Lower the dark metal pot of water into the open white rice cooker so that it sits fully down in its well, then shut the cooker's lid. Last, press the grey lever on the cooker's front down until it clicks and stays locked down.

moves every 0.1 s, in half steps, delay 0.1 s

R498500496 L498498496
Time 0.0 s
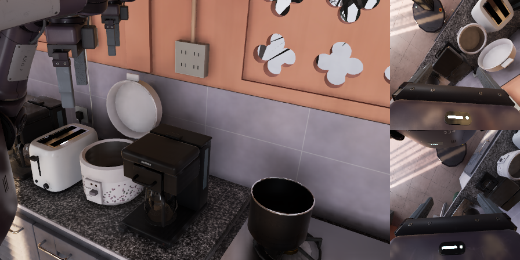C526 R447557404500600500489500599110e420518332 L443561508500600500489500599110e416521438

R497498493 L500498500500502500500
R497498489 L501500505501506503500
R500500481 L506502513502512508500
R501500471 L513504522503518511460
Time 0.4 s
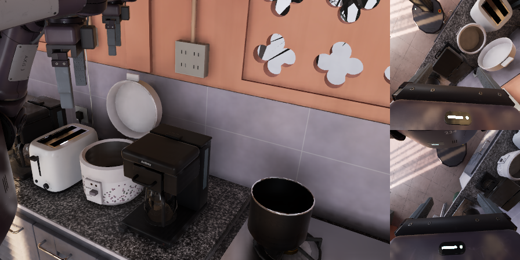C526 R447557403500600500489500599110e420518331 L444561509498600500493500600110e417521438

R502498462 L516506531502524513460e518508529
R502498454 L521506536502530515460e513506533
R501500452 L520504540504532516500e522512529
R501500452 L520504540504532516500e533518527
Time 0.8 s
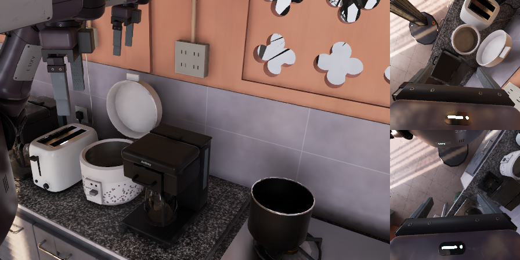C526 R448557396500600500489500599110e419518325 L448562515489599502510499600110e420523444

R502498454 L522506541503532518460e536522526
R500498461 L524506542503532518460
R501500471e513512475 L522506541504532516467
R500500481e520512482 L522506541504532516500
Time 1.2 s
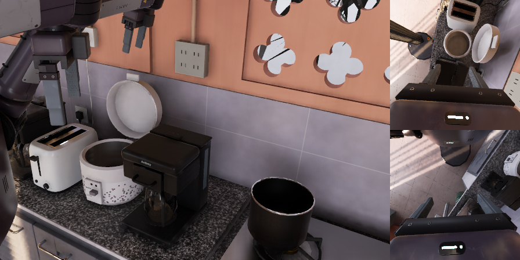C526 R449557386500600500489500599110e418519317 L454564526475596509537501593064e427527449

R498500487e515508490 L526508539502532515500
L530510532503534514500
L535516523504534509500
L541520513501534505500
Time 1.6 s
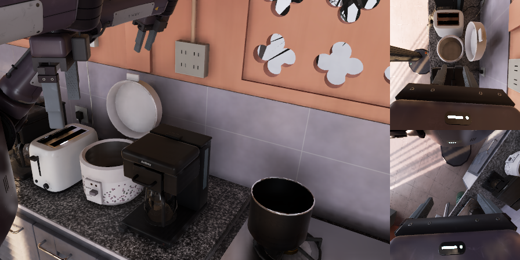C526 R450557384500600500489500599110e420520314 L461567535467593519559505581040e433532454

L545524506501536503500
L547526503501536503500
L551526500501536503500
L553528501501538503500
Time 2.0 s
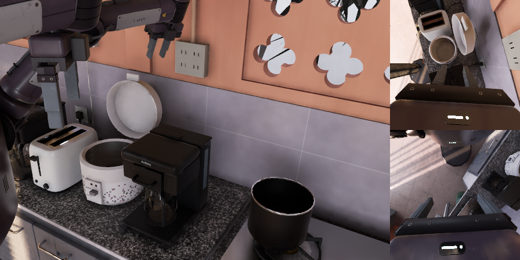C526 R449557384500600500489500599110e420520314 L472572537470591527578507562040e434534456

L551528500499538502500
L551528500499536502500
L551528500502536501500
L551528500501536503500
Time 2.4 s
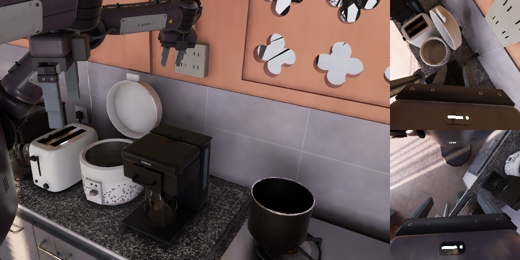C526 R449557384500600500489500599110e420520314 L483578538476591534591509540040e435535458

L550528498499536502500e501500503
L554532492500538500500e493494496
L552534482502538497500e498496492
L555536475502536497500e503502490
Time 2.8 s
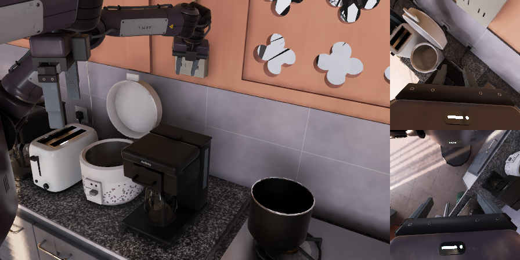C526 R449557384500600500489500599110e420520314 L496587538486591540599511509040e435535458

L559538468500536496500e509504489
L559542468501536494500e511508490
L557544467501536494500e514514492
L558542465500538496500e519518492
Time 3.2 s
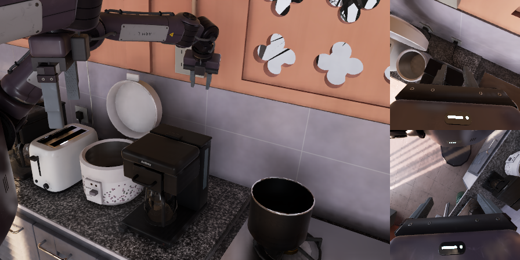C526 R449557384500600500489500599110e420520314 L510596532501590543598508482040e436535455

L558540465500538496500e522520495
L557540467501536494500
L557542467501536494500
L558542465501536494500e529534494
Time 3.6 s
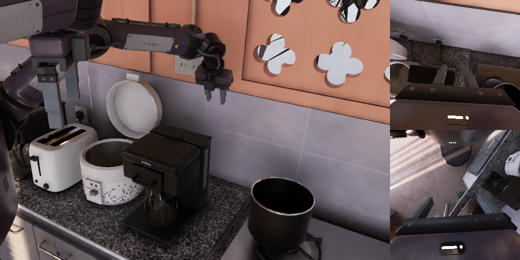C526 R449557384500600500489500599110e420520314 L524606525516590541589505455040e439538453

L558542458504536493500e535540484
L556548450504536493500e532542477
L553550439502536492500e533544473
L551552430503536490500e532548463
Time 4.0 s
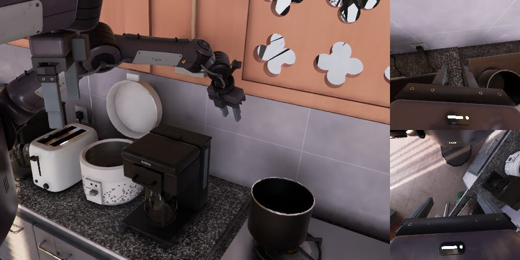C526 R450557384500600500489500599110e420520314 L537617515531588537574503432040e445545449

L550554425503534490500e532554458
L549558422503534490500e529558459
L552558421504536489500e524554468
L550558420504536489500
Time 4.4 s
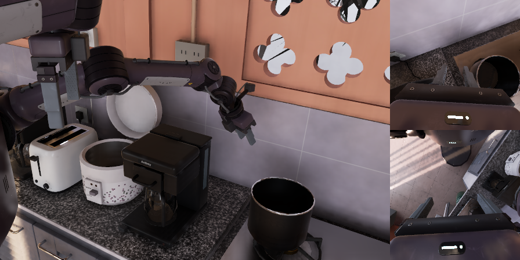C526 R449557384500600500489500599110e420520314 L548628501544585530556501417040e451556440

L545552429503532490500
L540546438503528490500
L529534452502522492500
L518520466500514496500
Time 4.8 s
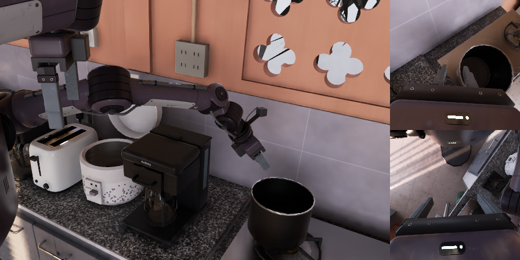C526 R450557384500600500489500599110e420520314 L559641483557580519531500405040e455565435

L509508482499508497500
hold
hold
L497498501
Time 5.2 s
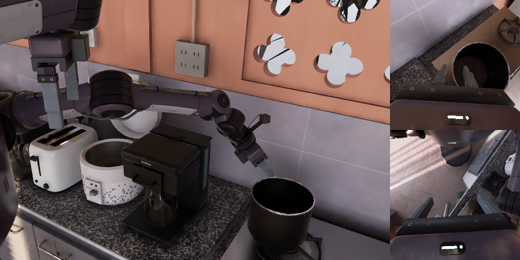C526 R449557384500600500489500599110e420520314 L562643480559579516527500404040e455567434

hold
hold
R494498499
R494498499
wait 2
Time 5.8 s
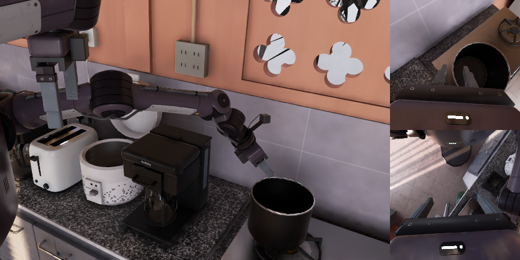C526 R449557384500600500489500599110e420520314 L562643480559579516527499404040e455568435

hold
L500504500
L502514501
L508528502
L511540504
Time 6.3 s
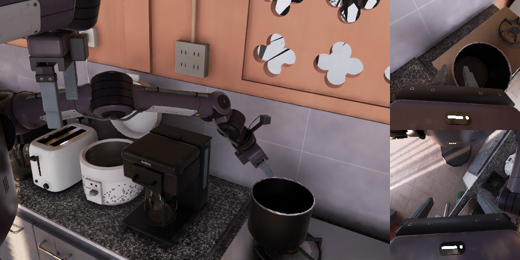C526 R449557384500600500489500599110e420520314 L562645481559579516527500404040e456569435

L512544507
L513540505501500498500e512550523
L510530503
L503518499
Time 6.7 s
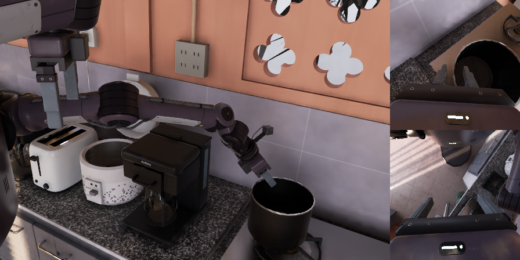C526 R449557384500600500489500599110e420520314 L566654482559579516527500404040e458577440

L498506499
hold
hold
L497498501500500500460
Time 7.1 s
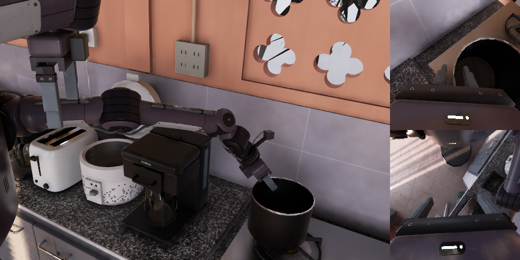C526 R449557384500600500489500599110e420520314 L567657482560579516527500404040e458579441

hold
hold
hold
hold
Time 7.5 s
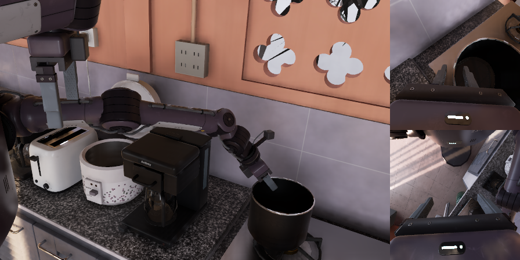C526 R449557384500600500489500599110e420520314 L567657482559579516527500404040e458580441

hold
hold
L497498498
hold
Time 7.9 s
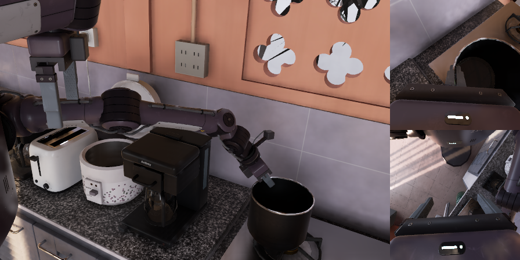C526 R449557384500600500489500599110e420520314 L567657482559579516527500404003e458580441

hold
hold
hold
L493496496
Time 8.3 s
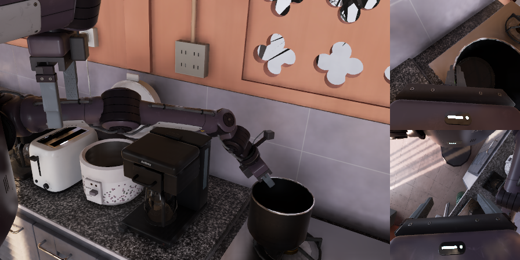C526 R449557384500600500489500599110e420520314 L567657482559579516527500404003e458580441

hold
hold
hold
hold
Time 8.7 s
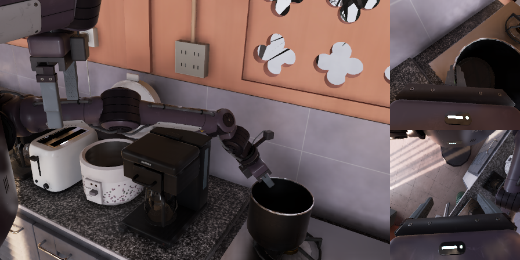C526 R449557384500600500489500599110e420520314 L566657482559579516527500404003e458579440

R497492498e506496501 L497490498e502502508
R497482498e506484501 L497478498e502490508
R497470498e507470504 L497462498e501476510
R495458497e508462502 L495450497e501464510
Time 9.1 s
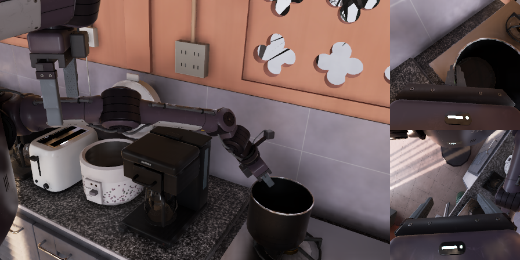C526 R449555384500600500489500599110e420519313 L566656482559579517527501404003e458578440

R494446499e507460500 L493438496e501454510
R494448499e508462502 L495440497e500458512
R497458498e508462502 L497450498495500497500e502464513
R499462497e507462504 L496458500e502468513
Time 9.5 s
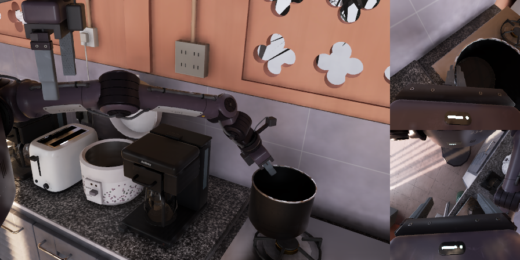C526 R449545384500600500489500599110e420510313 L566644482559579517526501404003e458568439

R498460499e507462504 L497456498e503466511
R496458500e507462504 L495454497e501464510
R494460499e507462504 L495454497e501464510
R495460497e507462504 L495454497e502466513
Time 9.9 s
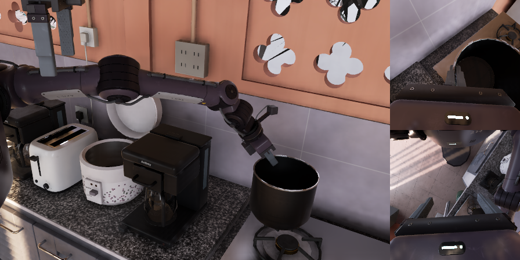C526 R449536384500600500489500599110e420501313 L566636482559579516526500404003e458559439

R495460497e507462504 L495454497e502468513
R497460498e507462504 L495456497e502468513
R497462498e507462504 L495458497e502468513
R497462498e507462504 L497458498e502468513
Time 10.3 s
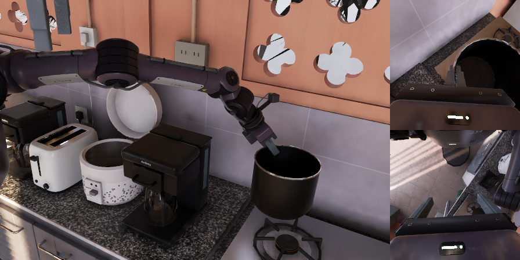C526 R449528384500600500489500599110e420492313 L566628482559579516526500404003e458550439

R497468498e506460506 L495464497e503472514
R494480499e507468509 L495476497e503480514
R494492499e508486507 L495488497
R497498498
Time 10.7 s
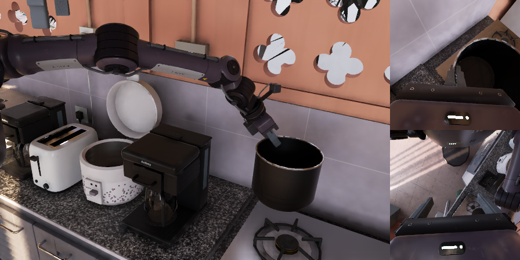C526 R449521384500600500489500599110e420484313 L567620482560579517527500404003e458543439

hold
hold
hold
L486484503
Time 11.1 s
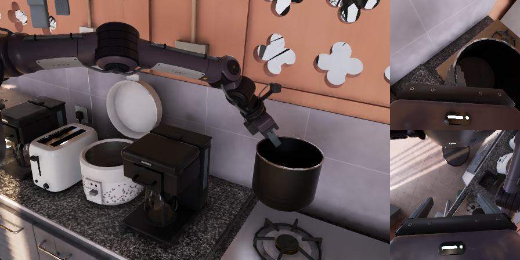C526 R449521384500600500489500599110e420484313 L567620482559579516527500404003e458543440

L476474509496500500500
L464456521
L452444530
L439436540497498498500
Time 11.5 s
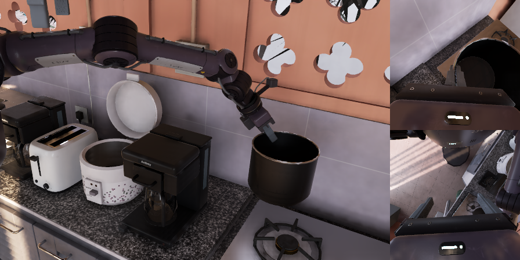C526 R449521384500600500489500599110e420484313 L564617484559579516526500403003e457538438

L428436546496498500500
L421442550496498500500
L415452552
L410460553498496499500e486464501
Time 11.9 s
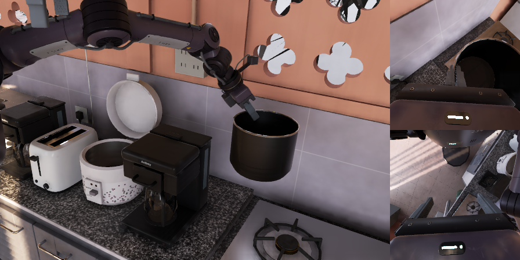C526 R449521384500600500489500599110e420484313 L548604495559580515527498404003e454527435

L407468554e486468503
L404476552e489474510
L401482553497498498500e491476515
L399488551e492478521
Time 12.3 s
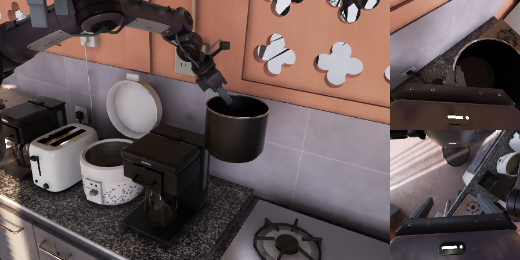C526 R449521384500600500489500599110e420484313 L528597507558580516528498404003e451520434

L399490551e492480528
L398492549498498499500e493482531
L400492547497496498500e493484535
L400492547e492484544
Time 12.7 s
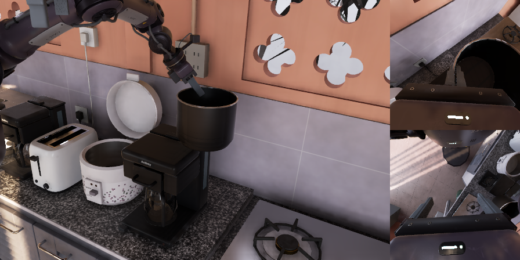C526 R449521384500600500489500599110e420484313 L507596519558580516529498404003e449515439

L401492548e491482550
L401494548498498499500e489484557
L398496549e487486560
L400494547497498498500e480484568
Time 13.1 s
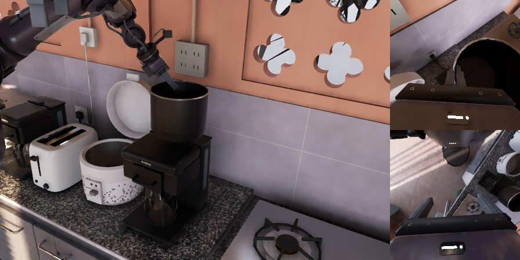C526 R449521384500600500489500599110e420484313 L485595530558580517530498405003e447512450

L400494547e463468573
L400496547e455466575
L399498544497496498500e445468577
L399498544e430464574
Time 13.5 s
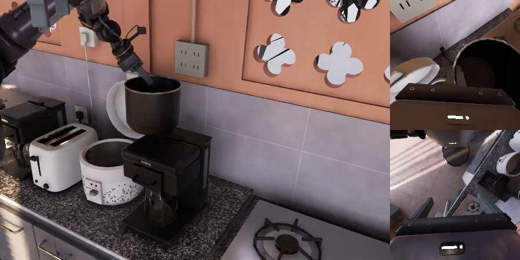C526 R449521384500600500489500599110e420484313 L463595541558580517531498405003e440506466

L402498544e428472573
L401500545499498497500e426482570
L406506544e426490565
L416520538e441508563
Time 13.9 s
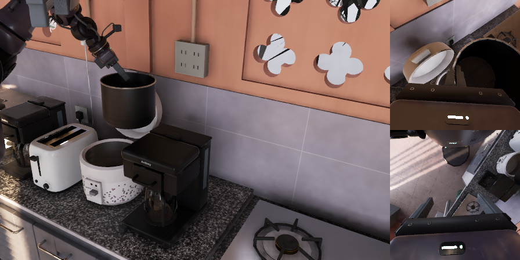C526 R449521384500600500489500599110e420484313 L444596550557580518532498405003e424501482

L427532533497498498500e456524562
L443552524e467534559
L460568516e474540555
L475578506e477546549
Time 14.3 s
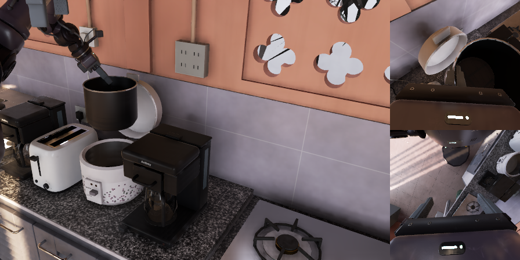C526 R449521384500600500489500599110e420484313 L425605560557580519533498406003e414505495

L487582502e480546544
L493574496e489548538
L496562495e494544529
L497544493e492532521
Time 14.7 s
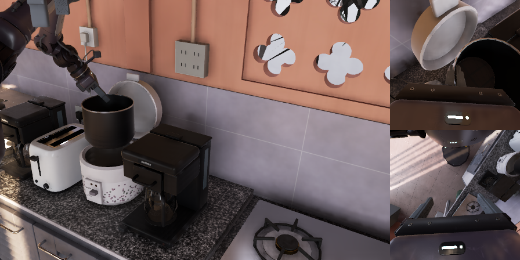C526 R449521384500600500489500599110e420484313 L422624562557580519533499406003e410515505

L497524493
L497508493
hold
hold
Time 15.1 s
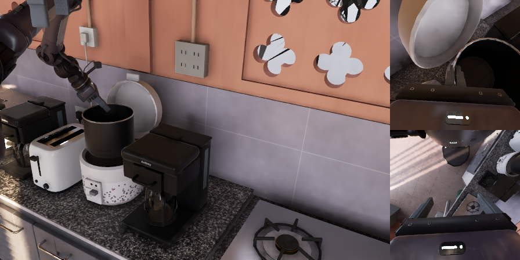C526 R449521384500600500489500599110e420484313 L422631562557580519533498406003e409520508

hold
hold
hold
hold
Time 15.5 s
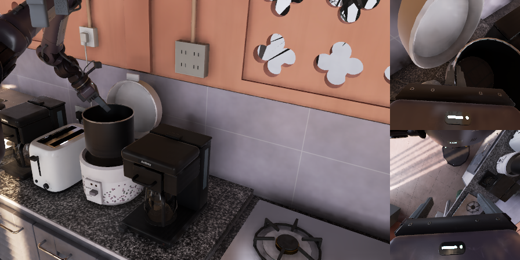C526 R449521384500600500489500599110e420484313 L422631562557580519533498406003e409520508

L499494495
hold
hold
hold
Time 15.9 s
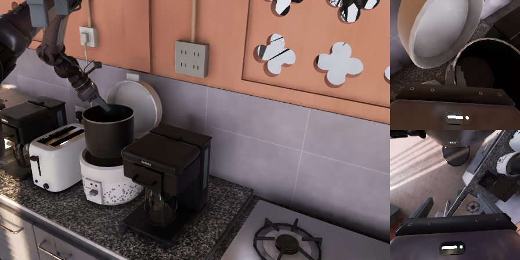C526 R449521384500600500489500599110e420484313 L422631562557580519533498406003e409520508

L499502495
L499510495
L499526495499498497500
L499542495
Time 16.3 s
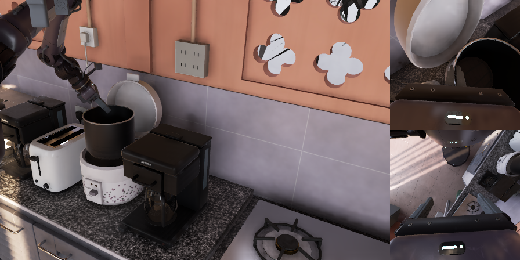C526 R449521384500600500489500599110e420484313 L423633561557580519533498406003e409521508

L500556493
L499564495
L498568496
L496568495
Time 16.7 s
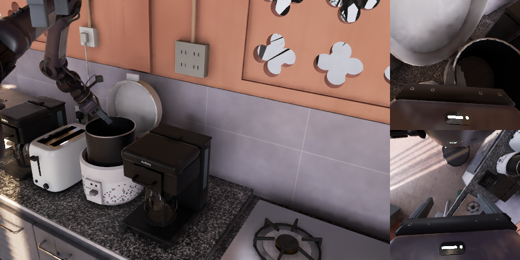C526 R449521384500600500489500599110e420484313 L423646561557579520534499406003e405529513

L496560495
L499548495
L499534495
L499522495
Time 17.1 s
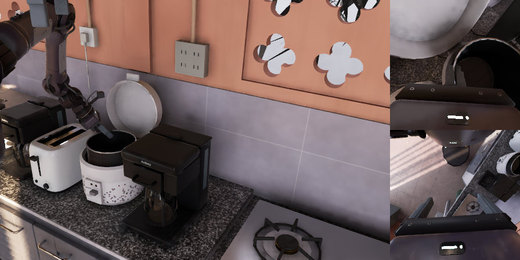C526 R449521384500600500489500599110e420484313 L423661561557579520534499406003e398539517

L496512495
L498508496500500500526
L498506496500500500500
hold
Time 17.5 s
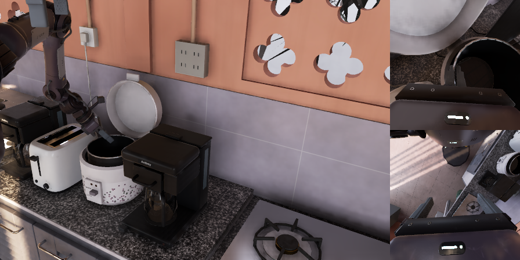C526 R449521384500600500489500599110e420484313 L423665561558579520534499406003e395542518

hold
L498502499
hold
L491496504
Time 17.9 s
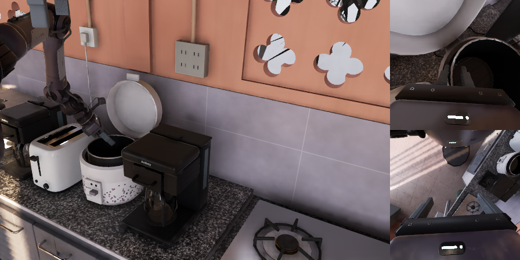C526 R449521384500600500489500599110e420484313 L424665560558579519534498406028e395542518

L491490504
L489482503502500501500
L490468497
L491452492500500500540
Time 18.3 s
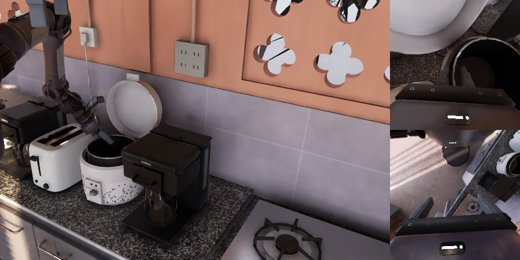C526 R449521384500600500489500599110e420484314 L422664561558579520534499406029e396541518

L492436490500496500540
L493428491500490500540
L501420494502484501540e539438470
L510418495502478501540
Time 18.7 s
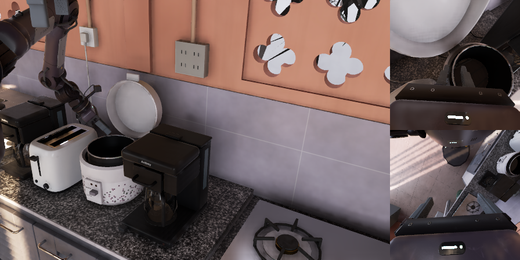C526 R449521384500600500489500599110e420484313 L421651560557579522537499407031e404532514

L518416497501470498532
L522414499501466498500
L526412504503466499500
L530412509503466499500
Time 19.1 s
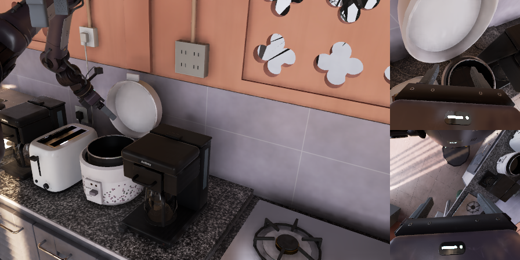C526 R449521384500600500489500599110e420484313 L425633560551579534556499417078e414515503

L530412516501466498500e527436423
L532412521501464498500e521442422
L534412525503464499500e522452420
L534414525503466499500
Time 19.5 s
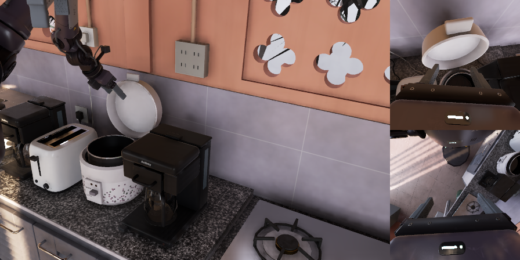C526 R449521384500600500489500599110e420484313 L432613563541578548576500435078e420501486

L532422521501470498500
L526436515500476500500
L517456510500482500500
L508470507501488498500
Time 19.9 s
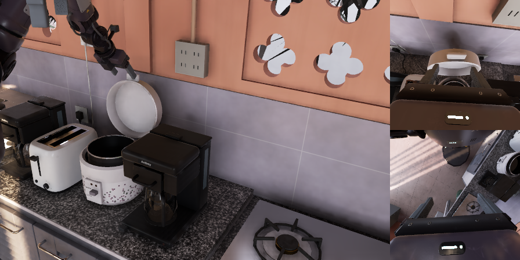C526 R449521384500600500489500599110e420484313 L439597568529577556589500454078e424494471

L501486503
L498494499
hold
hold
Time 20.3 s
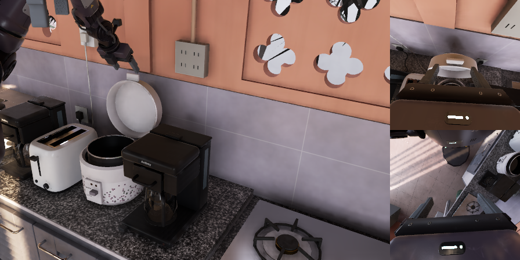C526 R449521384500600500489500599110e420484313 L441593570527577558591499459078e424494469

L500502500
L501506503
L502514508
L505520515
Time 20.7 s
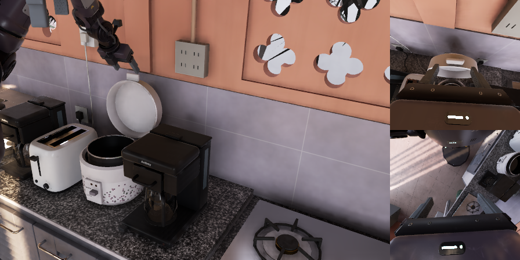C526 R449521384500600500489500599110e420484313 L441594570527577558591499459078e425494470

L507526520
L507528523
L507526520e506522529
L507520516e504518524
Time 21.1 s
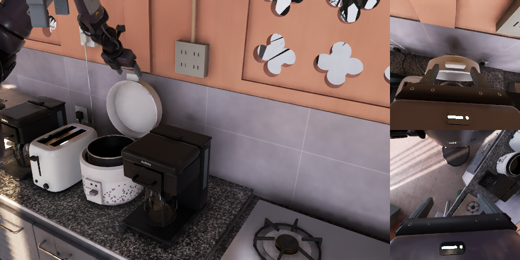C526 R449521384500600500489500599110e420484313 L443600575527577558591500459078e427498476

L504514509e504514516
L501508503e503510511
Le502506504
hold
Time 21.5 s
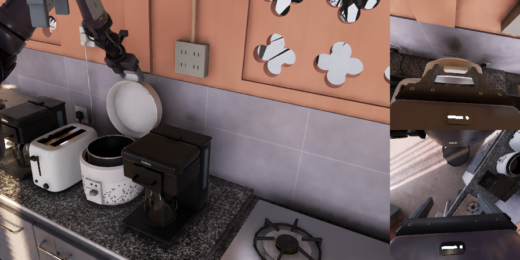C526 R449521384500600500489500599110e420484313 L444604578527577558591499459078e427501479

L497496498500500500476
hold
hold
hold
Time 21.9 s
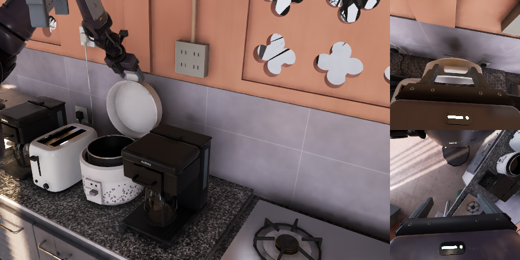C526 R449521384500600500489500599110e420484313 L444604578527577558591499459078e427501480

hold
hold
hold
hold
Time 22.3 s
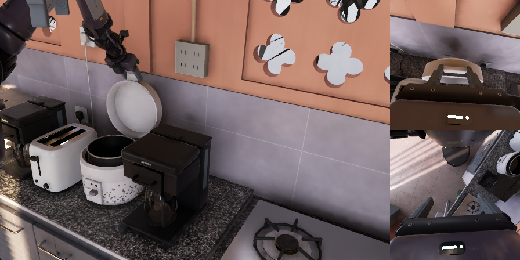C526 R449521384500600500489500599110e420484313 L444604578527577558591499459056e427501479

L495498497
L491498488
L484496472499500502500
L473498449496498502497
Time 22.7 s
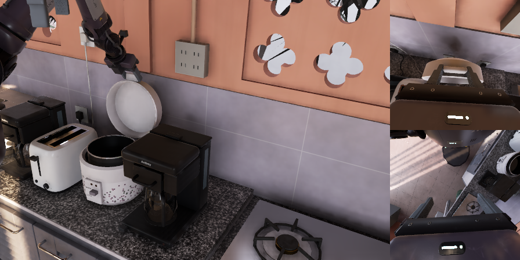C526 R449521384500600500489500599110e420484313 L444604578527577558591500459056e427501479

L464500427495498501500
L457508412492500502500e495474462
L454516402491498504500e493476461
L451528398488500504500e496482465
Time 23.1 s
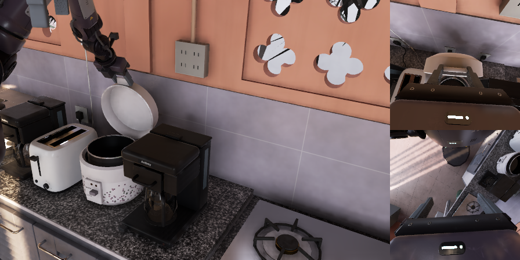C526 R449521384500600500489500599110e420484313 L437604561526578557591500459056e427496471

L454536402488500504500e500490472
L454546405488498504500e505498484
L457554412490500505500e509506496
L459564417491500504500
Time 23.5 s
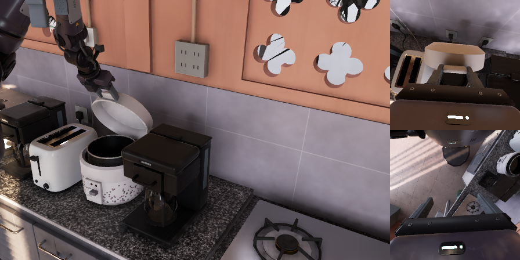C526 R449521384500600500489500599110e420484314 L428611543524581553591500459056e426493464

L461574421491500504500
L466580428491498504500
L469586435490500505490
L473588444490500505500e527560560
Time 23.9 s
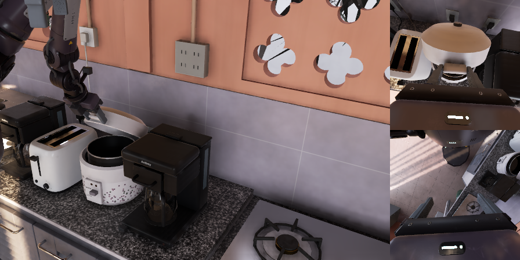C526 R449521383500600500489500599110e420484314 L420628523522584549591500459056e431499469

L477588453491498504500
L482584464492500505500
L484580472491500504500
L486578477488500504500
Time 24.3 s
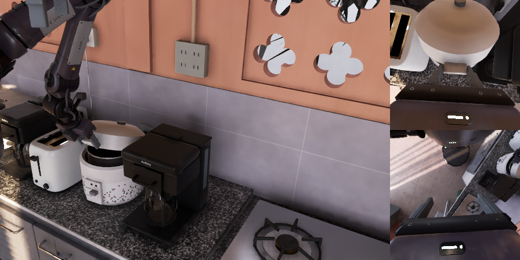C526 R449521383500600500489500599110e421484314 L416644515521585548591500459056e437514482

L489572484488500504500
L495560492490498505500e553574466
L497552498e605606379
L498548496491498504500e592612366
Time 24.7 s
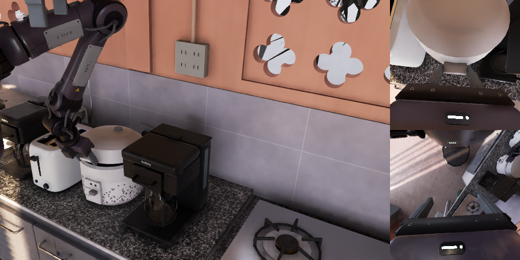C526 R449521384500600500489500599110e420484314 L414660511521587545591500458056e443531486

L500546496e551590400
L502544504491498504500e526566434
L503548507e513552454
L502550508e509544470
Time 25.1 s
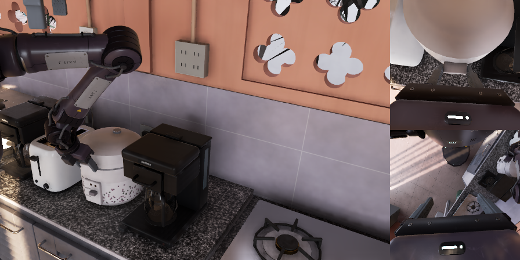C526 R449521381500600501489499599110e420484314 L414665510521586546591500458056e457550464

L504548509e504538477
L503532507e504524477
R501500514 L499504509498500499500e499496502
L499504509500500500500
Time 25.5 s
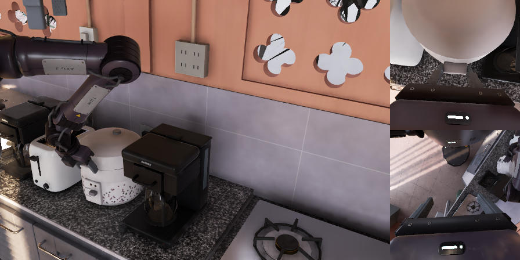C526 R449521382500600500489500599110e420483315 L414666510521586546591500458056e458555459

Le498498499
hold
L501504510
Le503516472
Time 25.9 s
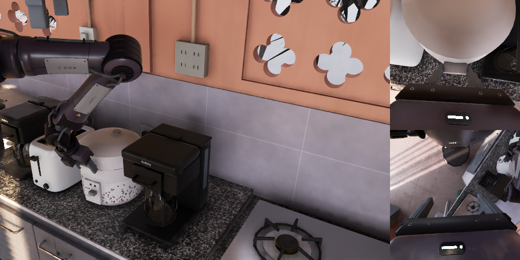C526 R449521383500600500489500599110e420484314 L413666510522586545591500458056e458554459

R499500506 L502502508
L503500507
L503500507500498500513
hold
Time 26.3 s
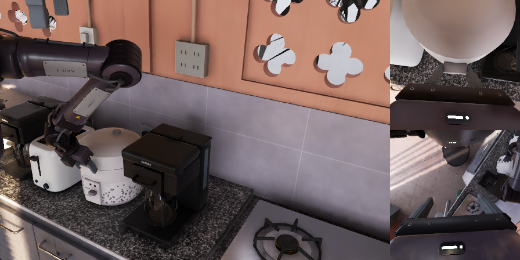C526 R449521383500600500489500599110e420483314 L413666510522586545591500458056e458556455

L502500508
hold
hold
hold
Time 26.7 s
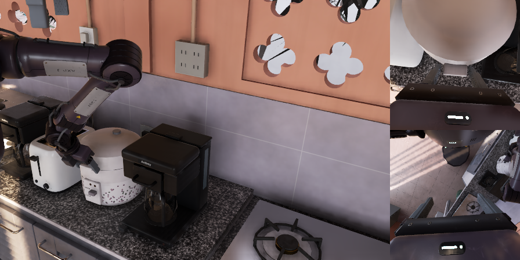C526 R449521384500600500489500599110e420483314 L414666511521586546591500458069e458556456

L499496497
L497492493498500499500
L495486490497502498500
L493478484495502497500
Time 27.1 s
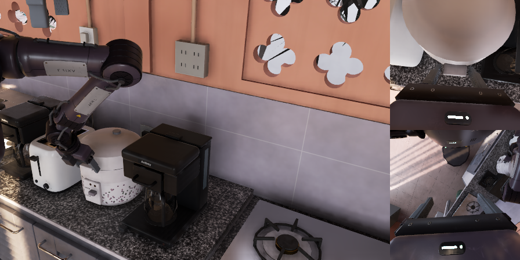C526 R449521384500600500489500599110e420483314 L414665511522587545591499458069e458556455

L491472483494502499500
L489474484492504498500
L487480483491506495500
L482486487491504495500
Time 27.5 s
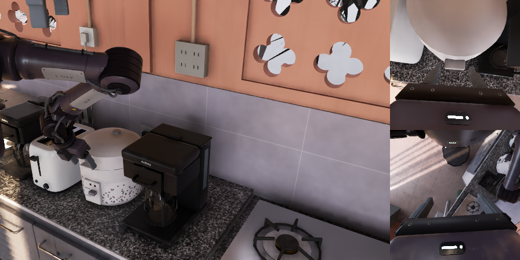C526 R449521384500600500489500599110e420483314 L412660507524589540590495456069e459559450

L481492489490504497460
L478498489490504497460
L477496496491504495460e480550565
L475494503493504496500e485478631
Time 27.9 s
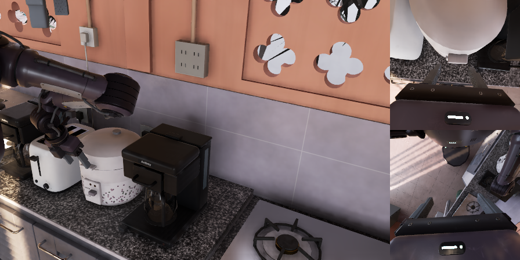C526 R449521384500600500489500599110e420483314 L407658505527590533588491454068e456574450

L481498496491504495460e477416663
L486500485488504493460e461422642
L483498485490506494467e454454603
L482496491494506494500e448466583
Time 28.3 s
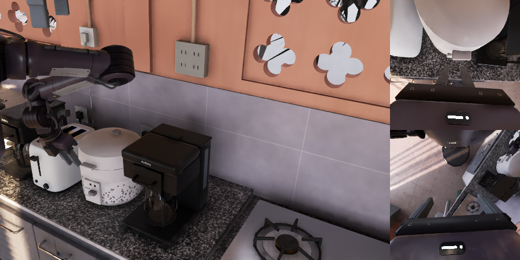C526 R449521384500600500489500599110e420483314 L404658504531591527587484452026e449564480

L485496493498504492500e443466580
L490496497504504489500e423464586
Re505502503 L493496500509502485500e398464593
L493496503513502482500e374468590
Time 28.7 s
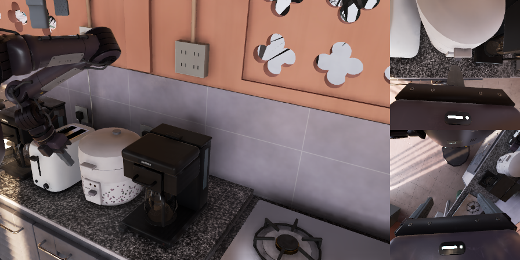C526 R449521384500600500489500599110e420484313 L401658504539588526584478449000e435557500

L496498507516502481500e359474579
L494498506515502483500e358484557
L493496503514502485500e372492535
L496496500511500490500e407498519
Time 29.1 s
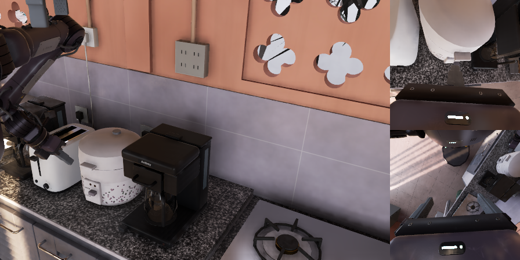C526 R449521384500600500489500599110e420483314 L401657506550579535580473446000e404551517

L498496499508500495500
hold
L499500497501500498500
hold
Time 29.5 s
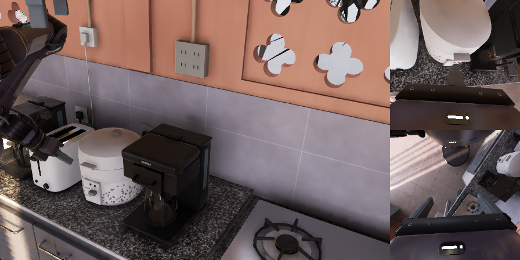C526 R449521384500600500489500599110e420483314 L401657506553576538578473444000e391551520

hold
hold
hold
L497498498
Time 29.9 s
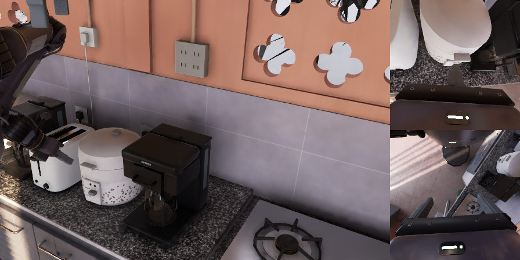C526 R449521384500600500489500599110e420483314 L401657506554575538578472444000e390551520

hold
hold
hold
hold
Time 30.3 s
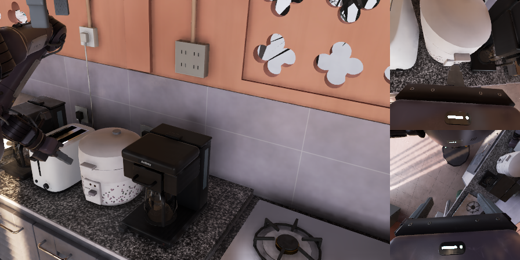C526 R449521384500600500489500599110e420483314 L401657506553575538578472445000e390551520

L497498498
L499502497503500499500
L506510494507500500500
L515522490515500502500
L524536487523500504500e384542491
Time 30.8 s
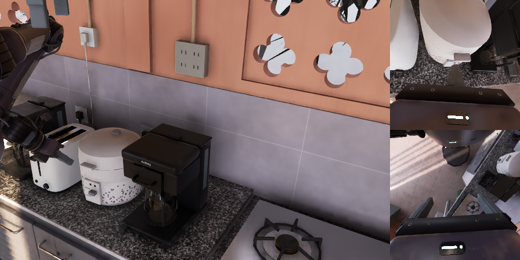C526 R449521384500600500489500599110e420483314 L401658505554574540578474444000e386552520

L529546482527500505500e371578474
L534552478530500504500e383614451
L541556474530500504500e405630436
L538552483525500505500e441610435
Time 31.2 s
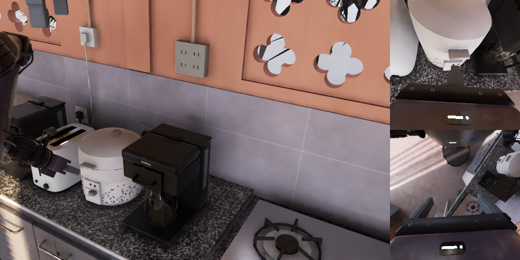C526 R449521384500600500489500599110e420483314 L408668503551567554579488440000e360569514

L531542500519500504500
L522536513511500502500
L514534520504500500500
L506532517
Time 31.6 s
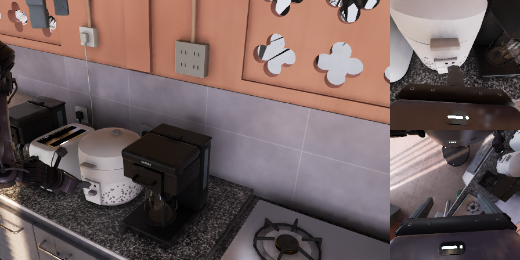C526 R449521384500600500489500599110e420483314 L415677502549560563580498440000e352587503

L503528511
L499528502
L498528496
L499526495
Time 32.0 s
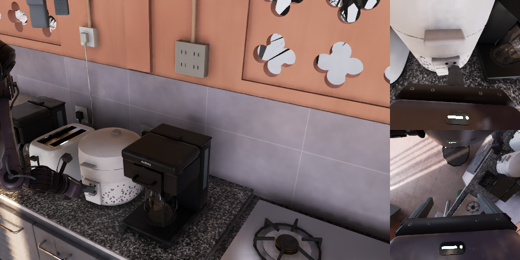C526 R449521384500600500489500599110e420483314 L416685506549559564580499440000e353590501

L499524497
L500516500
L497510498e510502503
L491502495e513496510
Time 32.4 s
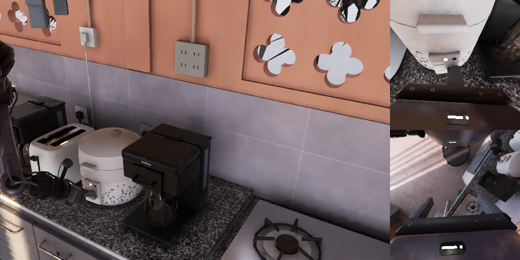C526 R449521383500600500489500599110e420483314 L417689505550558564580499440000e353593499

L492490490497500505540e508490514
L488470481495500504540e502482515
L480454460495500504540
L472446441494500506540
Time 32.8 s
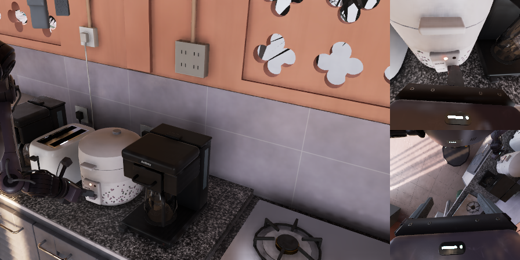C526 R449521384500600500489500599110e420484314 L415687503548560563580499440000e354591502

L468446429491500507540e476488493
L468450429491500507540e450490475
L473460444494500506540e442494465
L481472465496500502540e455494471
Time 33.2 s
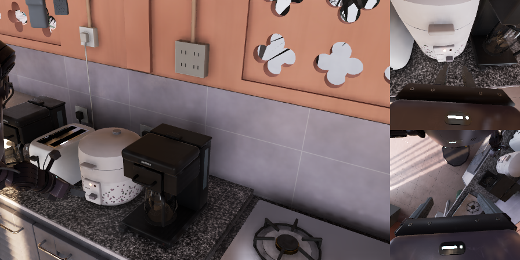C526 R449521384500600500489500599110e420483314 L409675489545567559580500439041e348588500

L491484480497500501540e475496483
L496494491500500500540
hold
hold
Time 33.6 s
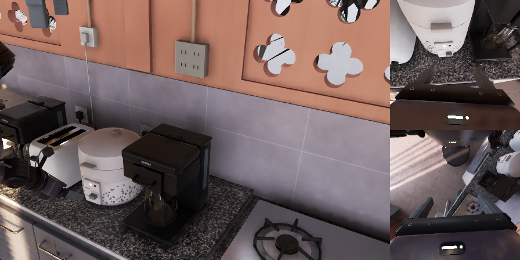C526 R449521384500600500489500599110e420483314 L407672484544569558580500439091e342587496

hold
L497498498
hold
hold
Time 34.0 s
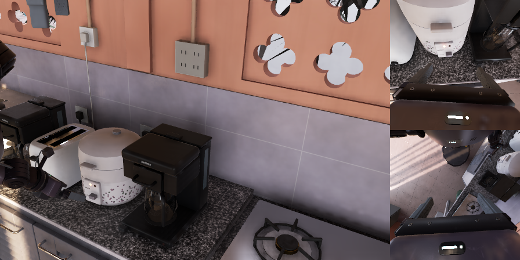C526 R449521384500600500489500599110e420483314 L407672484544568558580500439110e342587496

hold
hold
hold
hold
hold
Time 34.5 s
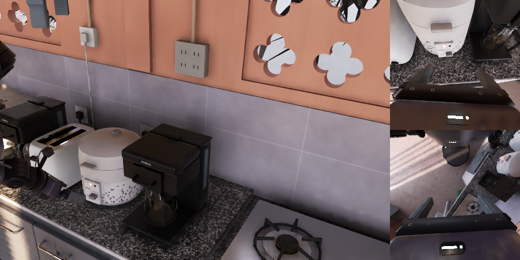C526 R449521384500600500489500599110e420483314 L407672484544568558580500439110e342587496

hold
hold
hold
hold
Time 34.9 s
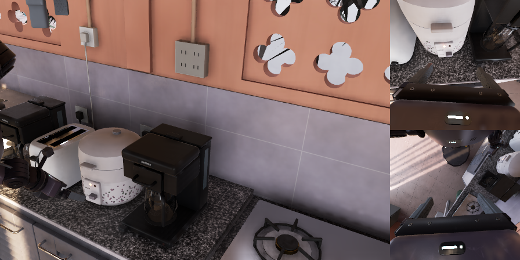C526 R449521384500600500489500599110e420483314 L407672484544568558580500439110e342587496

done
